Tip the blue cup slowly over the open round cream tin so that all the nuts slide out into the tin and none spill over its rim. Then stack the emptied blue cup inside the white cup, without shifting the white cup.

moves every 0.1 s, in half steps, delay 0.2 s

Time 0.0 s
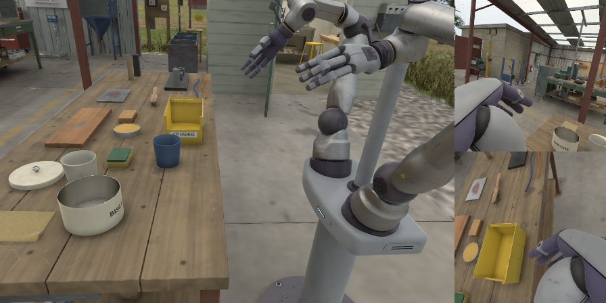C528 R526554524431556454494558581106t516488636i528615637m506616638r482616634 L554542423423560522549532581105t517512636i528385637m505384638r482384634

hold
L494502502
L485506507502500500500
L471514516506502502500
L454522525508504505500
L438532532510504505500
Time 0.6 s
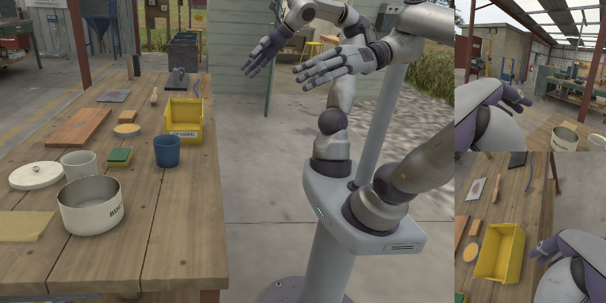C528 R526554524431556454494558581106t516488636i528615637m505616638r482616634 L550543424423559524549531581105t517512636i528385637m506384638r482384634

L427538539514504505500
L421544542514506505500
L419546542514506507500
L419550542514506507500
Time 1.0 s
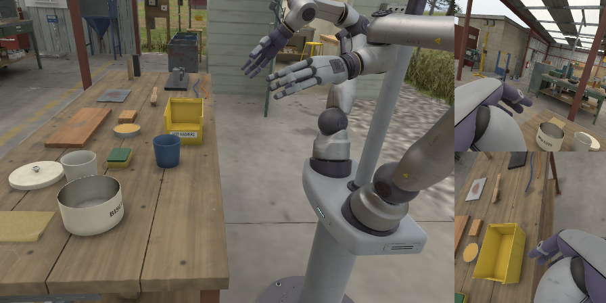C528 R526554524431556454494558581106t516488636i528615637m506616638r482616634 L535551433422554532551526582105t517512636i528385637m506384638r482384634

L423550541512506505500
L423550541512504505500
L421554542514504507500
L423554543514504507500
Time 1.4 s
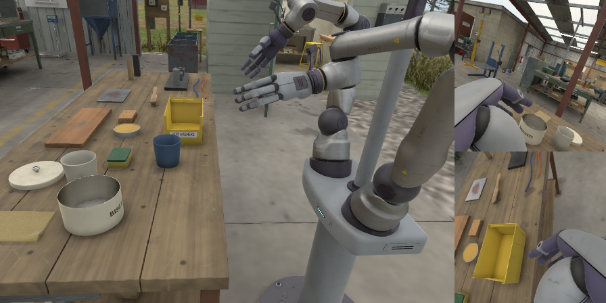C528 R526554524431556455494558581106t516488636i528615637m505616638r482616634 L518562442421548540553520582105t517512636i528385637m505384638r482384634

L421556540514504505500
L423556541514504505500
L423560541514506507500
L425560541514506507500
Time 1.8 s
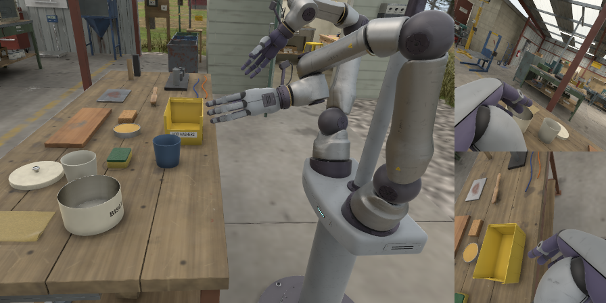C528 R526554524431556455494558581106t516488636i528615637m505616638r482616634 L501574451421540547556514582105t517512636i528385637m506384638r482384634

L427562539514506507500
L429562539516506507500
L429566539518506507500
L437564536517506509500
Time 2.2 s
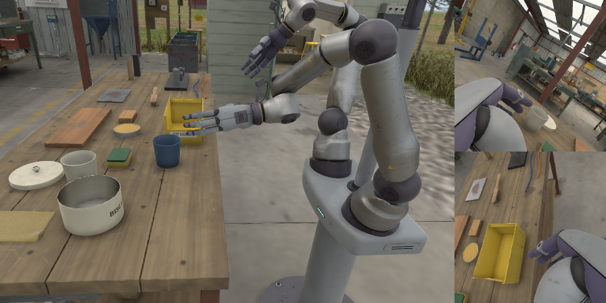C528 R526554524431556455494558581106t516488636i528615637m506616638r482616634 L485587460422531554559508580105t517512636i528385637m505384638r482384634

L448558530517506509500
L464546523516504507500
L479530515510502505500
L489516507506502502500
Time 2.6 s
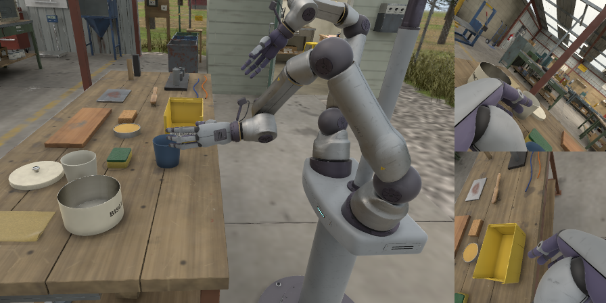C528 R526554524431556454494558581106t516488636i528615637m506616638r482616634 L473599467423520561562501578105t517512636i528385637m506384638r482384634

hold
hold
hold
L496504504
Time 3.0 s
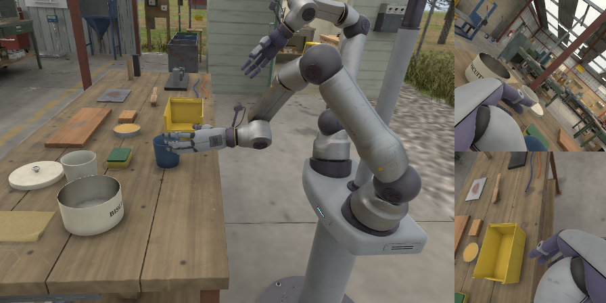C528 R526554524431556454494558581106t516488636i528615637m505616638r482616634 L472601468423517562563500578105t517512636i528385637m506384638r482384634

L489512507
L481524513
L475532518
L470538522
L468542524
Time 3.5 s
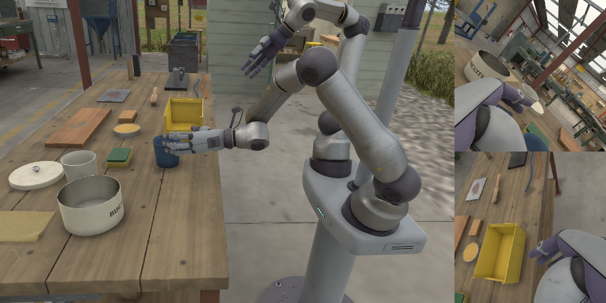C528 R526554524431556454494558581106t516488636i528615637m506616638r482616634 L469605470423518562563500578105t517512636i528385637m505384638r482384634

L468542526
L472536522
L477532518
L481524515
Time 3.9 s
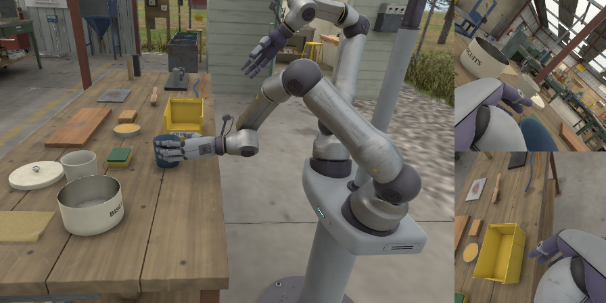C528 R526554524431556454494558581106t516488636i528615637m506616638r482616634 L462613476423517562563500578105t517512636i528385637m506384638r482384634

L487516511
L494510506
L498506502
hold
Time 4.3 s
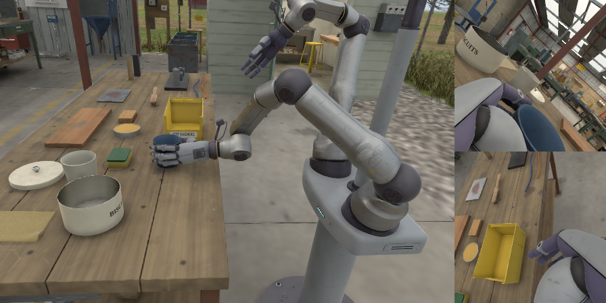C528 R526554524431556454494558581106t516488636i528615637m506616638r482616634 L458618479423517562563500578105t517512636i528385637m506384638r482384634

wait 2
Lt500495501i500505501m500505500r500505500
hold
Li499506501m500505500r500505500
Lt500494500i500504500m500505500r500505500
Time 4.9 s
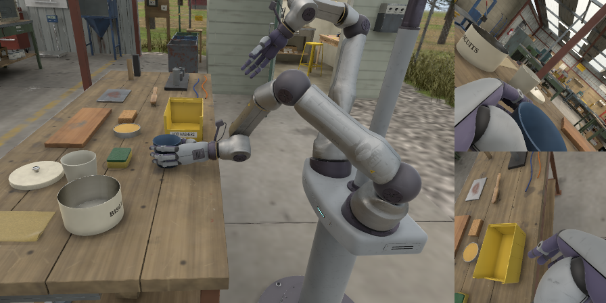C528 R526554524431556454494558581106t516488636i528615637m505616638r482616634 L458618479423518562563500578103t517508637i528389638m506388638r483388634

Li500504500m500505500r500505500
Lt500495500i500503500m500505500r500505500
Lt500495500i500504500m500505500r500505500
Lt500495500i500499500m500505500r500505500
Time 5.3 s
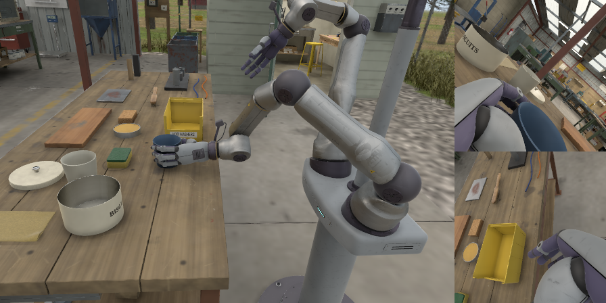C528 R526554524431556454494558581106t516488636i528615637m505616638r482616634 L458618479423518562563500578092t517502637i528394638m505394638r483394634

Lt499500500m500505500r500505500
Lt500498500i500501500m500501500
Lt500486501i499510501m500503500r500502500
Lt501471500i499516501m500507500
Lt502463498i499520501m500511499
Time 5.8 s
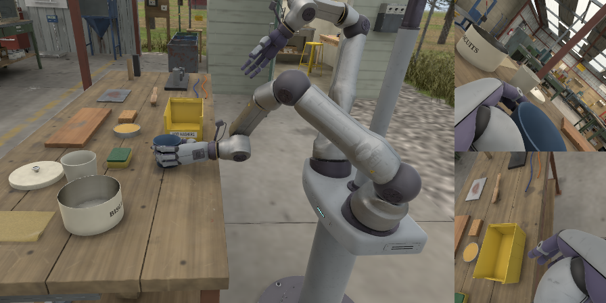C528 R526554524431556454494558581106t516488636i528615637m506616638r482616634 L458618479423518562563500578087t517499637i527395638m506397638r484399634

Lr500506500
Lt502465497i499521501m500512499
hold
Lr500506500
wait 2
L500490500
L500478500
L500458500
L498442496
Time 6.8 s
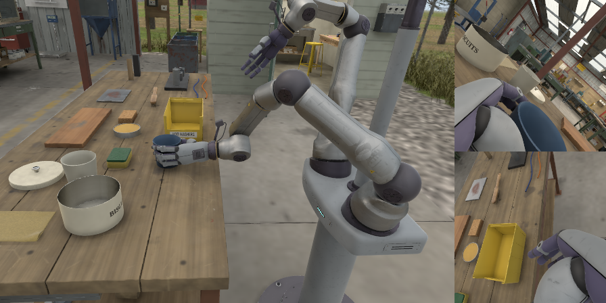C528 R526554524431556454494558581106t516488636i528615637m505616638r482616634 L458617479423518562563500578085t517498637i527395638m506397638r484400634

L492428475
L483424453500498500500
L477432430500496500500
L474448418500496500500
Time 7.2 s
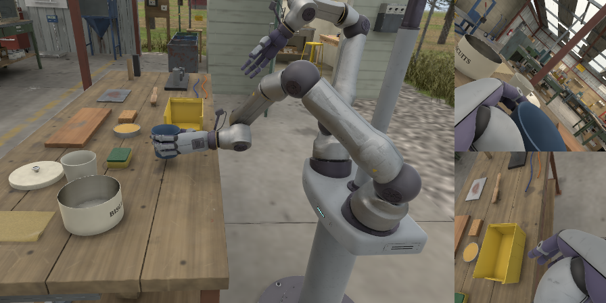C528 R526554524431556454494558581106t516488636i528615637m505616638r482616634 L457604475423517562562500578085t517498637i527395638m506397638r484400634

L471460408500496500500
L467468403500494500500
L467478401498492500500
L469484402498494502500
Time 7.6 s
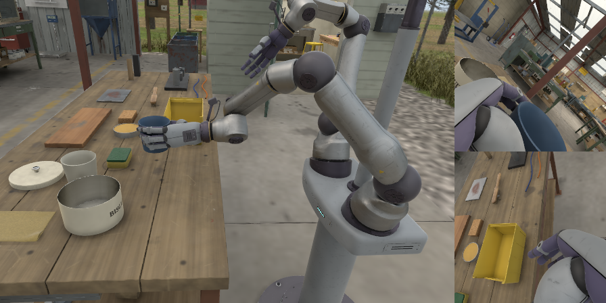C528 R526554524431556454494558581106t516488636i528615637m506616638r482616634 L450593456421518559560499580085t517498637i527395638m505397638r484400634

L467488399496494502500
L467492401492492499500
L469496402490492499500
L469498402486492499500
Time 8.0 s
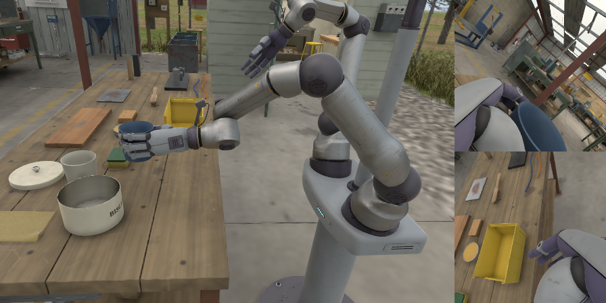C528 R526554524431556454494558581106t516488636i528615637m506616638r482616634 L443590434418519555556502583085t517498637i527395638m505397638r484400634

L467496399482492499500
L467494399480492499500
L469494400476490498500
L469494403472490498500
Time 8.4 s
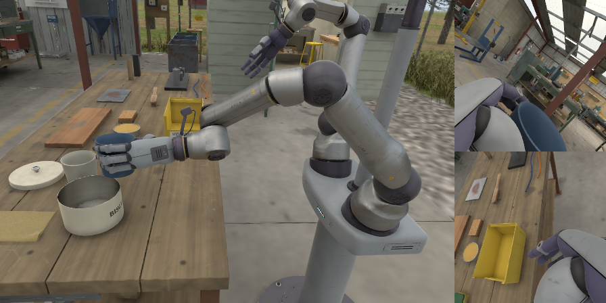C528 R526554524431556454494558581106t516488636i528615637m505616638r482616634 L435590412416525548552511585085t517498637i527395638m505397638r484400634

L470494412472490496500
L474494418470490496500
L482496441468490496500
L488500467466492496500
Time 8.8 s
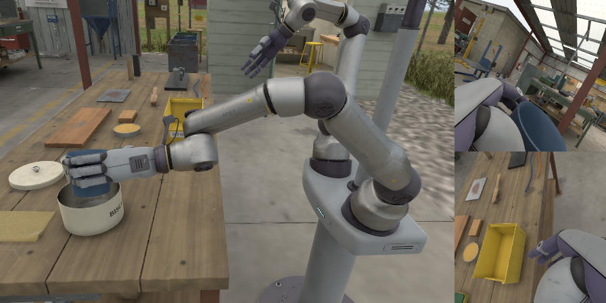C528 R526554524431556454494558581106t516488636i528615637m505616638r482616634 L428589391414536535546528584085t517498637i527395638m505397638r484400634

L493504491466494494500
L498506502468494494500
L499506508470496494500
L499506508476496494500
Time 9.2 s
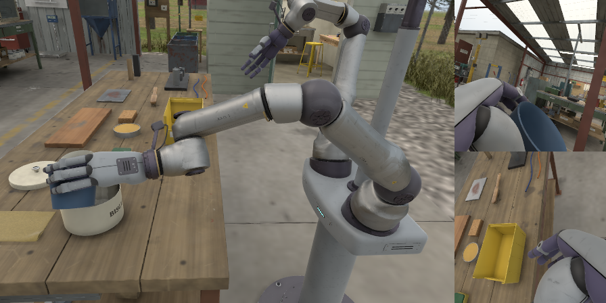C528 R526554524431556454494558581106t516488636i528615637m505616638r482616634 L426590384414547520543546577085t517498637i527395638m505397638r484400634

L500504506484498497500
L500502504488500499500
hold
hold
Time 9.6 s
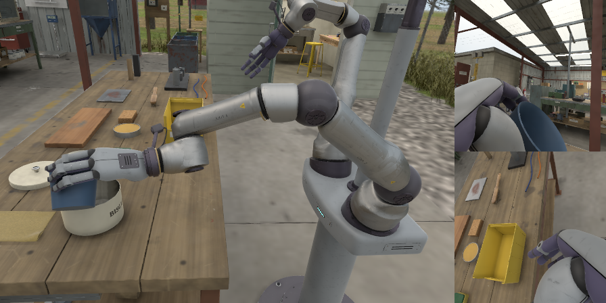C528 R526554524431556454494558581106t516488636i528615637m505616638r482616634 L426591385415552511543557570085t517498637i527395638m505397638r484400634

hold
hold
hold
hold
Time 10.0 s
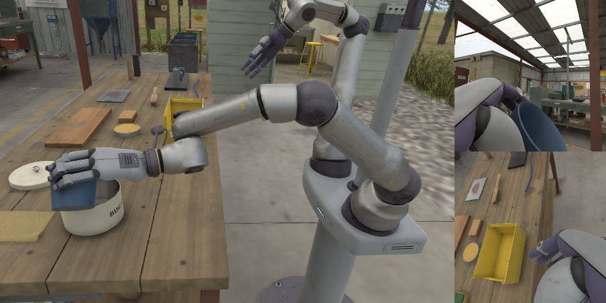C528 R526554524431556454494558581106t516488636i528615637m506616638r482616634 L426591385415552510543558569085t517498637i527395638m505398638r484400634

hold
hold
L500500500494500498500
L500502502490500497500
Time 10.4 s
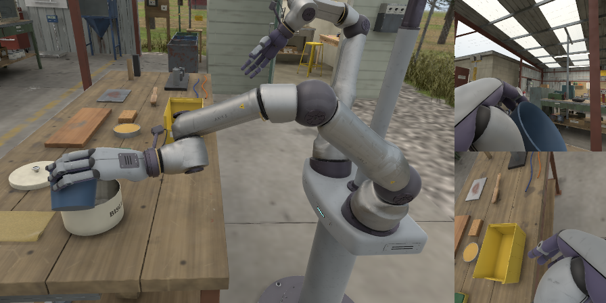C528 R526554524431556454494558581106t516488636i528615637m505616638r482616634 L426591385415552510543558569085t517498637i527395638m505397638r484400634

L500506506484500497500
L499508508476500494500
L499508510472500494500
L499506508472500494500
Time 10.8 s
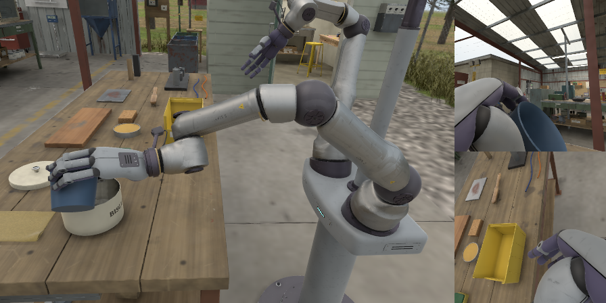C528 R526554524431556454494558581106t516488636i528615637m506616638r482616634 L426593385416555505545563563085t517498637i527395638m506398638r484400634

L499508510470500494500
L501506510470498494500
L501508512473498492500
L499506512473500492500
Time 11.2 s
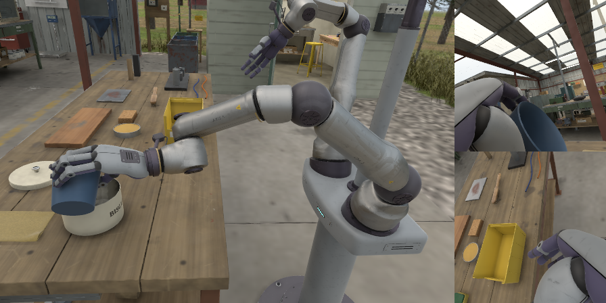C528 R526554524431556454494558581106t516488636i528615637m506616638r482616634 L426594387419558492548573548085t517498637i527395638m505398638r484400634

L497504512472500494500
L497502512474500496500
L499502512476500494500
L499502510476500494500
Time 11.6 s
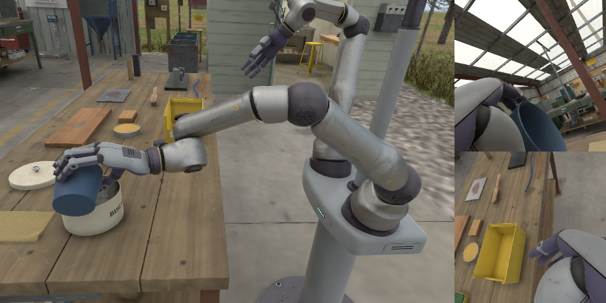C528 R526554524431556454494558581106t516488636i528615637m505616638r482616634 L426596389422559480551579533085t517498637i527395638m506398638r484400634

L497498510478500494500
L497498510480500495500
L499496510482500497500
L499498510482500497500t500465497i499520501r500506500
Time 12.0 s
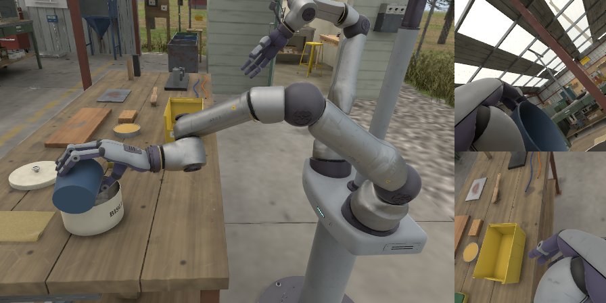C528 R526554524431556454494558581106t516488636i528615637m505616638r482616634 L425596391424558470555581519085t518498637i527395638m506398638r484400634

L497498508484500497500
L497496508486500497500
L500496506486500497500
L499498508486500497500
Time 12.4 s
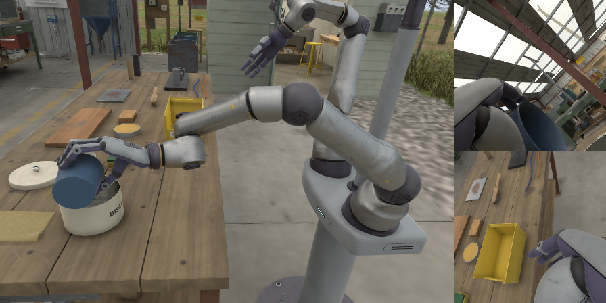C528 R526554524431556454494558581106t516488636i528615637m505616638r482616634 L425596392426556462557582509085t518498637i527395638m505398638r484401634

L498498506488500497500
L497496508488500497500
L500496506488500497500
L500496506490500497500
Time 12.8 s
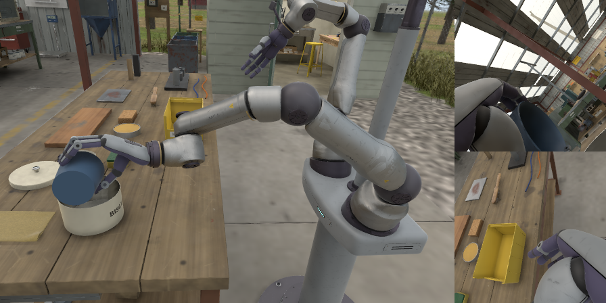C528 R526554524431556454494558581106t516488636i528615637m505616638r482616634 L425595394427553457558581501085t518498637i527395638m506398638r484401634

L500496506490500499500t499465497i499520501
L500496506488502499500
L500496506488500497500
L498494504488500497500i499520501
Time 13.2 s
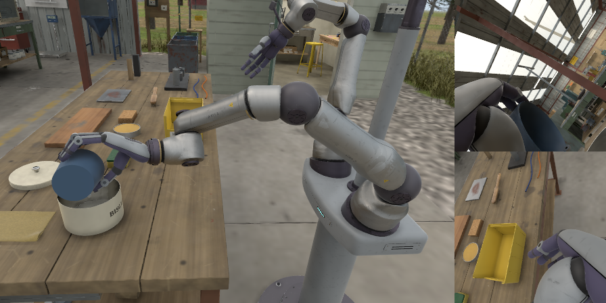C528 R526554524431556454494558581106t516488636i528615637m506616638r482616634 L425594395428551453560580494085t517498637i527395638m505398638r484401634

L498496506488500497500i499520501
L500496504490500497500i499520501
L499496508490500497500t501464496i498521500m500512499
L500496506488500497500
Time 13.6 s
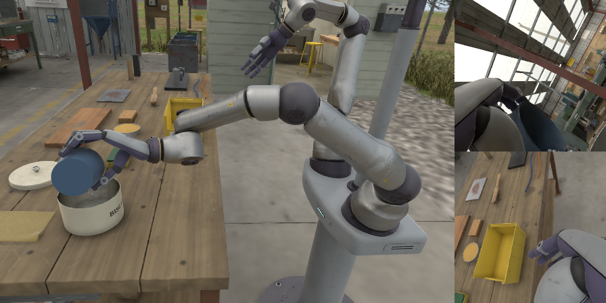C528 R526554524431556454494558581106t516488636i528615637m505616638r482616634 L424593396429548449561578488085t517498637i527395638m505398638r484400634

L500498506488500497500
L500498506490500499500
L497498508490500497500
L498498506488500497500
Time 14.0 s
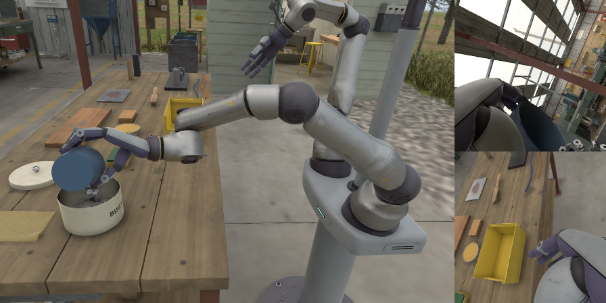C528 R526554524431556454494558581106t516488636i528615637m506616638r482616634 L424592397429545445563576481084t517498636i527396638m506398638r484401634

L500500506490500497500
L500502504492500497500
L500500504
L500500502498500500500
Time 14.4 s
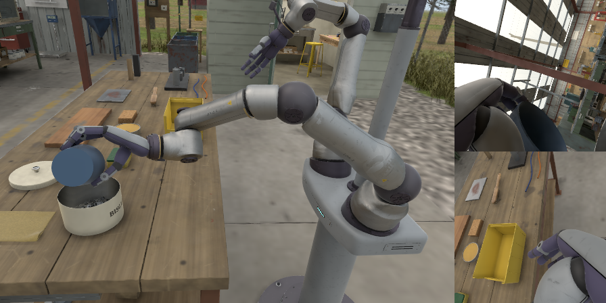C528 R526554524431556454494558581106t516488636i528615637m506616638r482616634 L424592398430542442564573476084t517498636i527396638m506398638r484401634

L500500500498500500500
hold
hold
hold
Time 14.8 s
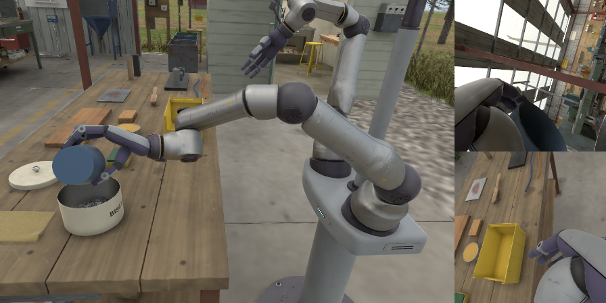C528 R526554524431556454494558581106t516488636i528615637m505616638r482616634 L424592398430541441564572474084t517498636i527396638m506398638r484401634

L500500498504500500500
L500500496510500503500
L503498490520500505500
L503498484528500506500
L503498482532500506500
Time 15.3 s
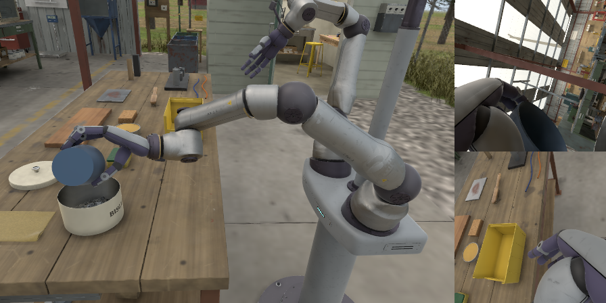C528 R526554524431556454494558581106t516488636i528615637m505616638r482616634 L424592398430543443563574478084t517498636i527396638m505398638r484401634

L503496482532498506500
L503494482534498506500
L503494482535500509500
L503492480533500508500
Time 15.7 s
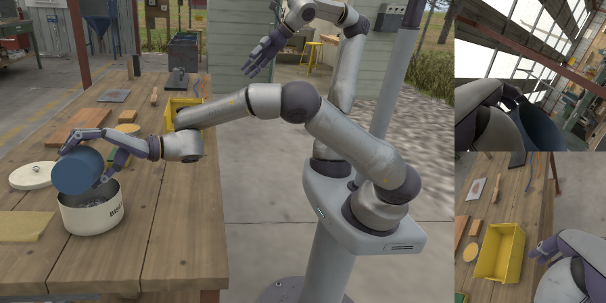C528 R526554524431556454494558581106t516488636i528615637m506616638r482616634 L425592394428552454560580497084t517498636i527396638m506398638r484401634

L503490482532500506500
L501490488534502506500
L498494494533502508500
L494494498533502508500
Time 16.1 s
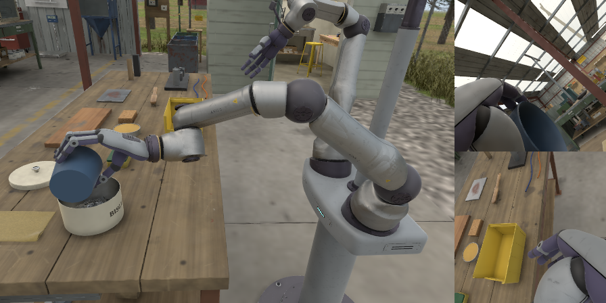C528 R526554524431556454494558581106t516488636i528615637m506616638r482616634 L425590391425558469555581519084t517498636i527396638m506398638r484401634

L492494503534502506500
L491492509534502506500
L489492515534504506500
L487490519532504506500
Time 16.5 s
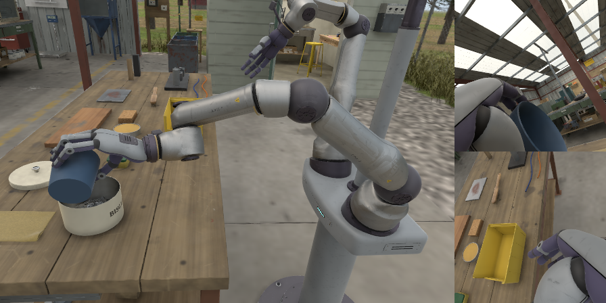C528 R526554524431556454494558581106t516488636i528615637m505616638r482616634 L423589392421560485551577539084t517498636i527396638m505398638r484401634

L487492519530504504500
L489492517522502504500
L493494512514502503500
hold
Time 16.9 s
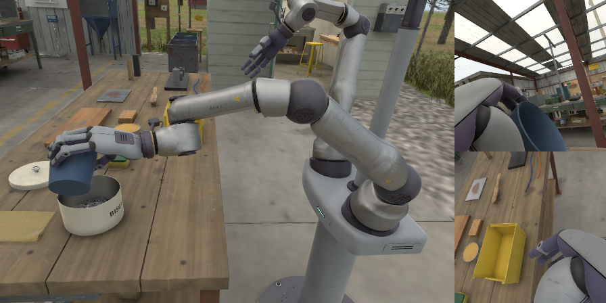C528 R526554524431556454494558581106t516488636i528615637m505616638r482616634 L421587396419558502549568555084t517498636i527396638m506398638r484401634

hold
hold
L498498504506500500500
L493496512512500503500
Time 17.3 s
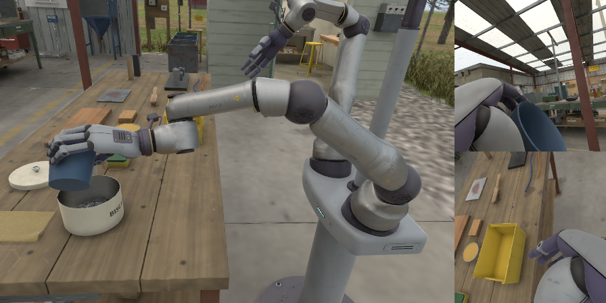C528 R526554524431556454494558581106t516488636i528615637m505616638r482616634 L420587398418557505549566557084t517498636i527396638m505398638r484401634

L486494525520502503500
L481492535530504504500
L477490540534506506500
L475490546536506507500
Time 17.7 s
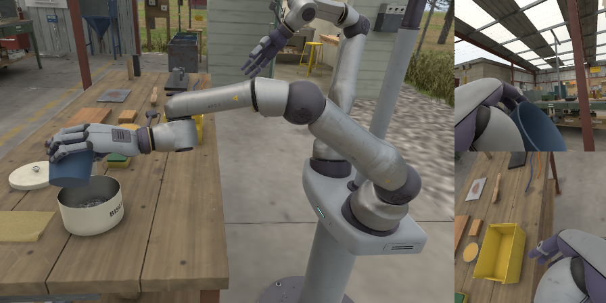C528 R526554524431556454494558581106t516488636i528615637m505616638r482616634 L418586402417555512549559564084t517498636i527396638m505398638r484401634

L474494552538506507500
L476494552536504507500
L476500554536504507500
L476506554536506507500
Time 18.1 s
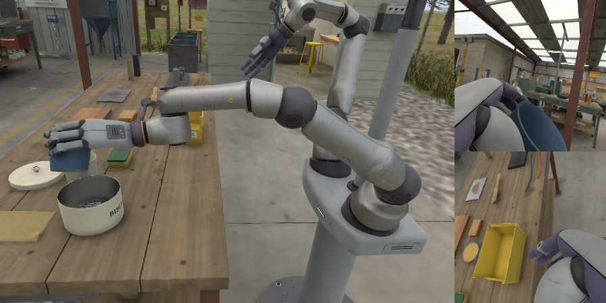C528 R526554524431556454494558581106t516488636i528615637m505616638r482616634 L412583413416545529549542576084t517498636i527396638m505398638r484401634

L476514552536506507500
L478516553536506507500
L476522554536506507500
L476526556534504506500
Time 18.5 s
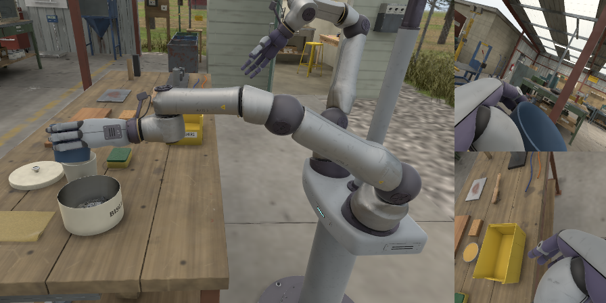C528 R526554524431556454494558581106t516488636i528615637m506616638r482616634 L407585426415531543551522583084t517498636i527396638m505398638r484401634

L476528556528504506500
L478524549520504505500
L483520535510504505500
L490512523
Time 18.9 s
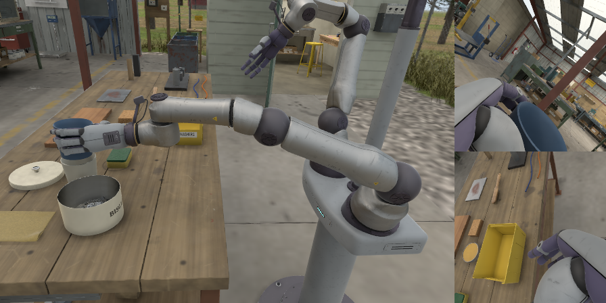C528 R526554524431556454494558581106t516488636i528615637m506616638r482616634 L402590439416516552553505585084t517498636i527396638m506398638r484401634

hold
L500502502500500500500
hold
hold
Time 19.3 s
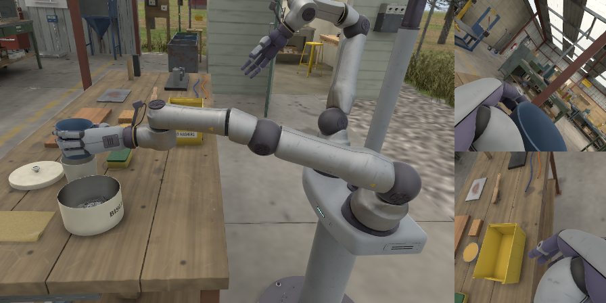C528 R526554524431556454494558581106t516488636i528615637m506616638r482616634 L400592443417514553554504584084t517498636i527396638m505398638r484401634

L498504500
L496508500500500498500
L496516500
L496520500500500498500
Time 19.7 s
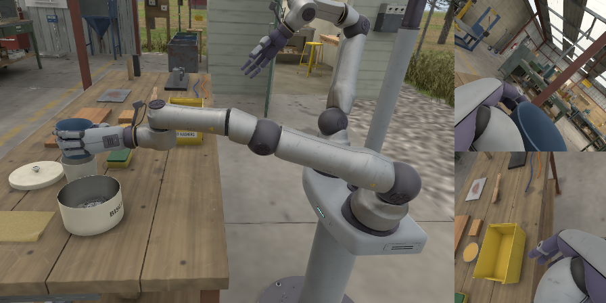C528 R526554524431556454494558581106t516488636i528615637m506616638r482616634 L400593443417514553554503584084t517498636i527396638m505398638r484401634

L496522502500500496500
L496522500500500496500
L496522502500500496500
L496522502500500496500
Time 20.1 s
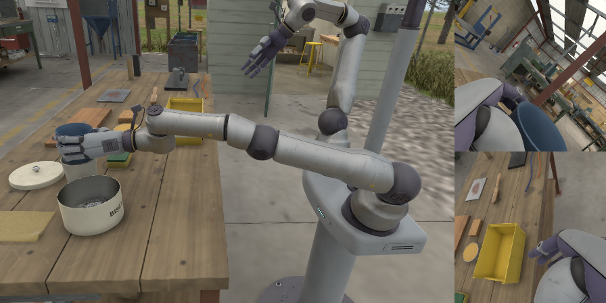C528 R526554524431556454494558581106t516488636i528615637m505616638r482616634 L399597443417516553554502584084t517498636i527396638m505398638r484401634

L498518500498500496500
L498514500
L500512500500500498500
L500508500
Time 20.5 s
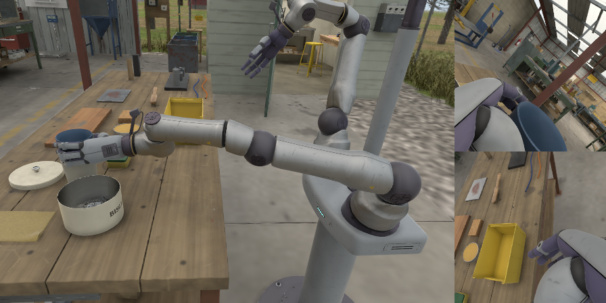C528 R526554524431556454494558581106t516488636i528615637m505616638r482616634 L399601443417518553554501584084t517498636i527396638m506398638r484401634

hold
hold
Lt502463497i498517501r499491500
Lr499486498
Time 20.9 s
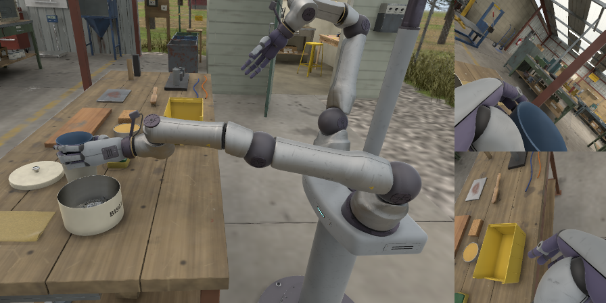C528 R526554524431556454494558581106t516488636i528615637m505616638r482616634 L399603443417519553554500584084t517498636i527396638m505398638r484401634

Lm500513499r499486498
Lr499491499
Li498519501r500497501
Lt503465497i498516501r500499501
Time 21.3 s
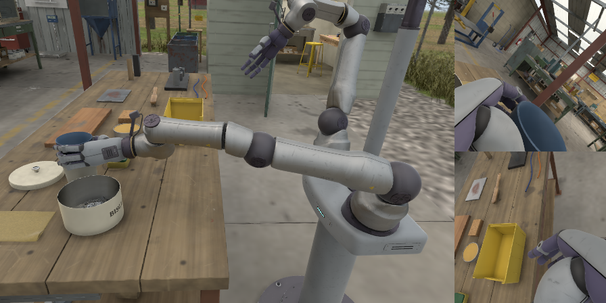C528 R526554524431556454494558581106t516488636i528615637m506616638r482616634 L399603443417519553554500584084t516497637i527395638m506397638r483387632

Lr500498501
hold
hold
L500504500
L500508500
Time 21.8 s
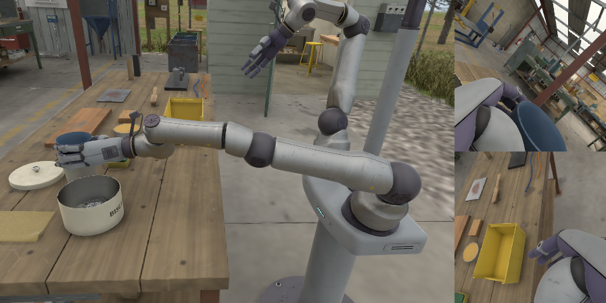C528 R526554524431556454494558581106t516488636i528615637m505616638r482616634 L399603443417519553554500584085t517496637i528394637m505396638r482383633

L500512502
L502514502502500498500
L502514500
L500512500
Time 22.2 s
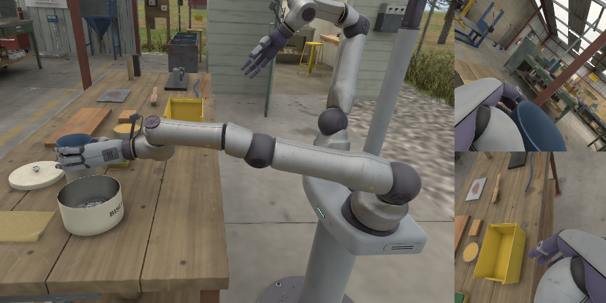C528 R526554524431556454494558581106t516488636i528615637m506616638r482616634 L399605443418519553554499584085t517496637i528394637m505396638r482383633

L500510500
L500504500
L500502500
hold
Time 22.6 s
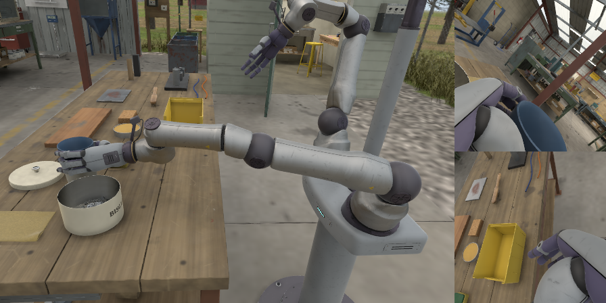C528 R526554524431556454494558581106t516488636i528615637m506616638r482616634 L399607443418519553554499584085t517496637i528394637m506396638r482383633

hold
Lt496512499i500501501m500487499r500499500
Lt495508500i499505502m500486498
Lt495504501m500486498
Lt496503500i499505502m500491499
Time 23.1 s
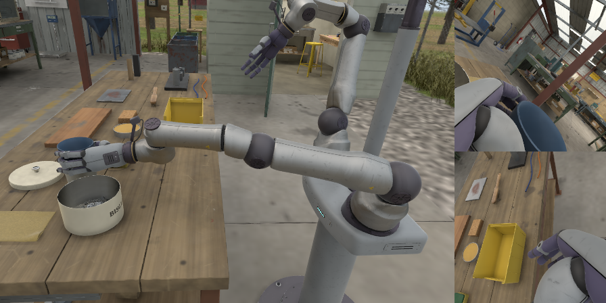C528 R526554524431556454494558581106t516488636i528615637m506616638r482616634 L399607443417519553554499584095t514503637i527395638m506388637r482382633

Lt498510498i500500501m500497501
Lt497517494i501495499
Lt498519492i501486496
Lt500508497i501489497
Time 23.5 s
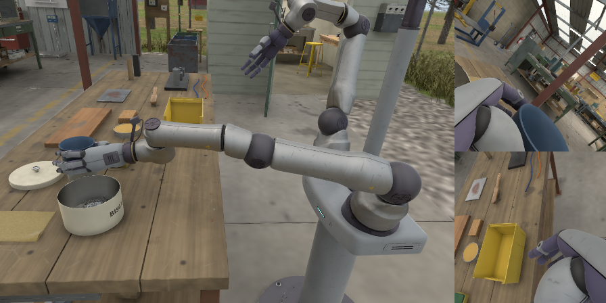C528 R526554524431556454494558581106t516488636i528615637m505616638r482616634 L399607443418519553554499584105t510513635i527396640m505380637r482382633

Lt502497501i500496499
Lt502492504r500499500
Lt502493503
hold
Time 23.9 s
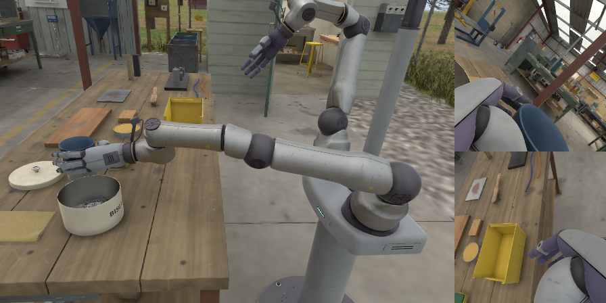C528 R526554524431556454494558581106t516488636i528615637m505616638r482616634 L399607443418519553554499584105t511519633i528387637m505380637r482381633

Lt500498501
L502496498
L504490496
L510482495
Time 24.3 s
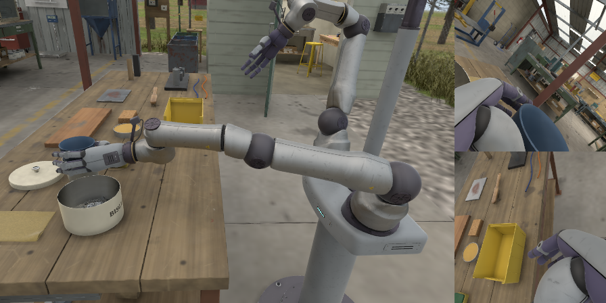C528 R526554524431556454494558581106t516488636i528615637m506616638r482616634 L399607443417519553554499584105t512515634i528387637m505380637r482381633

L517474491
L523464486
L530458480
L538454477
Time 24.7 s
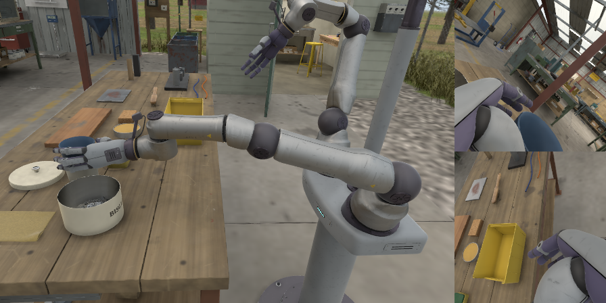C528 R526554524431556454494558581106t516488636i528615637m505616638r482616634 L402601441417519553554499584105t512514635i528387637m505380637r482381633

L544450473
L546448471
L544452471
L540460475
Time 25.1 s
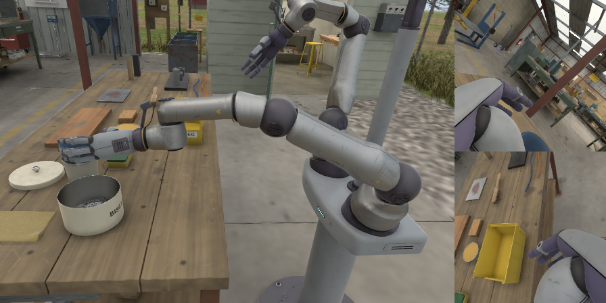C528 R526554524431556454494558581106t516488636i528615637m505616638r482616634 L411590435417519553554499584105t512514635i528387637m506380637r482381633

L536466479
L523478486
L515486489
L506494494
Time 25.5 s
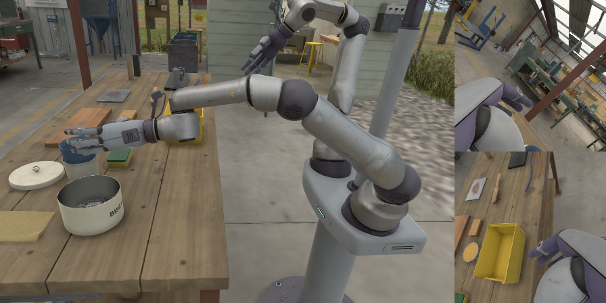C528 R526554524431556454494558581106t516488636i528615637m505616638r482616634 L419583430417519553554499584105t512514635i528387637m505380637r482381633

hold
hold
hold
hold
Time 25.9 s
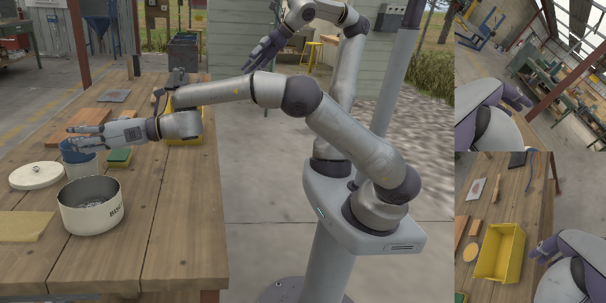C528 R526554524431556454494558581106t516488636i528615637m505616638r482616634 L420582430417519553554499584105t512514635i528387637m506380637r482381633

hold
hold
hold
hold
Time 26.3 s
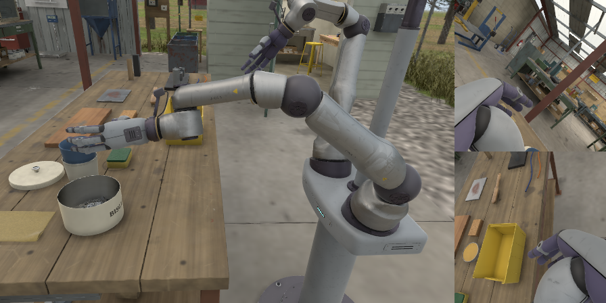C528 R526554524431556454494558581106t516488636i528615637m506616638r482616634 L420582430417519553554499584105t512514635i528387637m505380637r482381633

hold
hold
hold
hold
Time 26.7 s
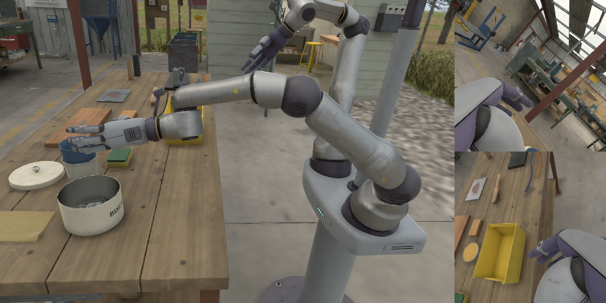C528 R526554524431556454494558581106t516488636i528615637m506616638r482616634 L420582430417519553554499584105t512514635i528387637m506380637r482381633

done
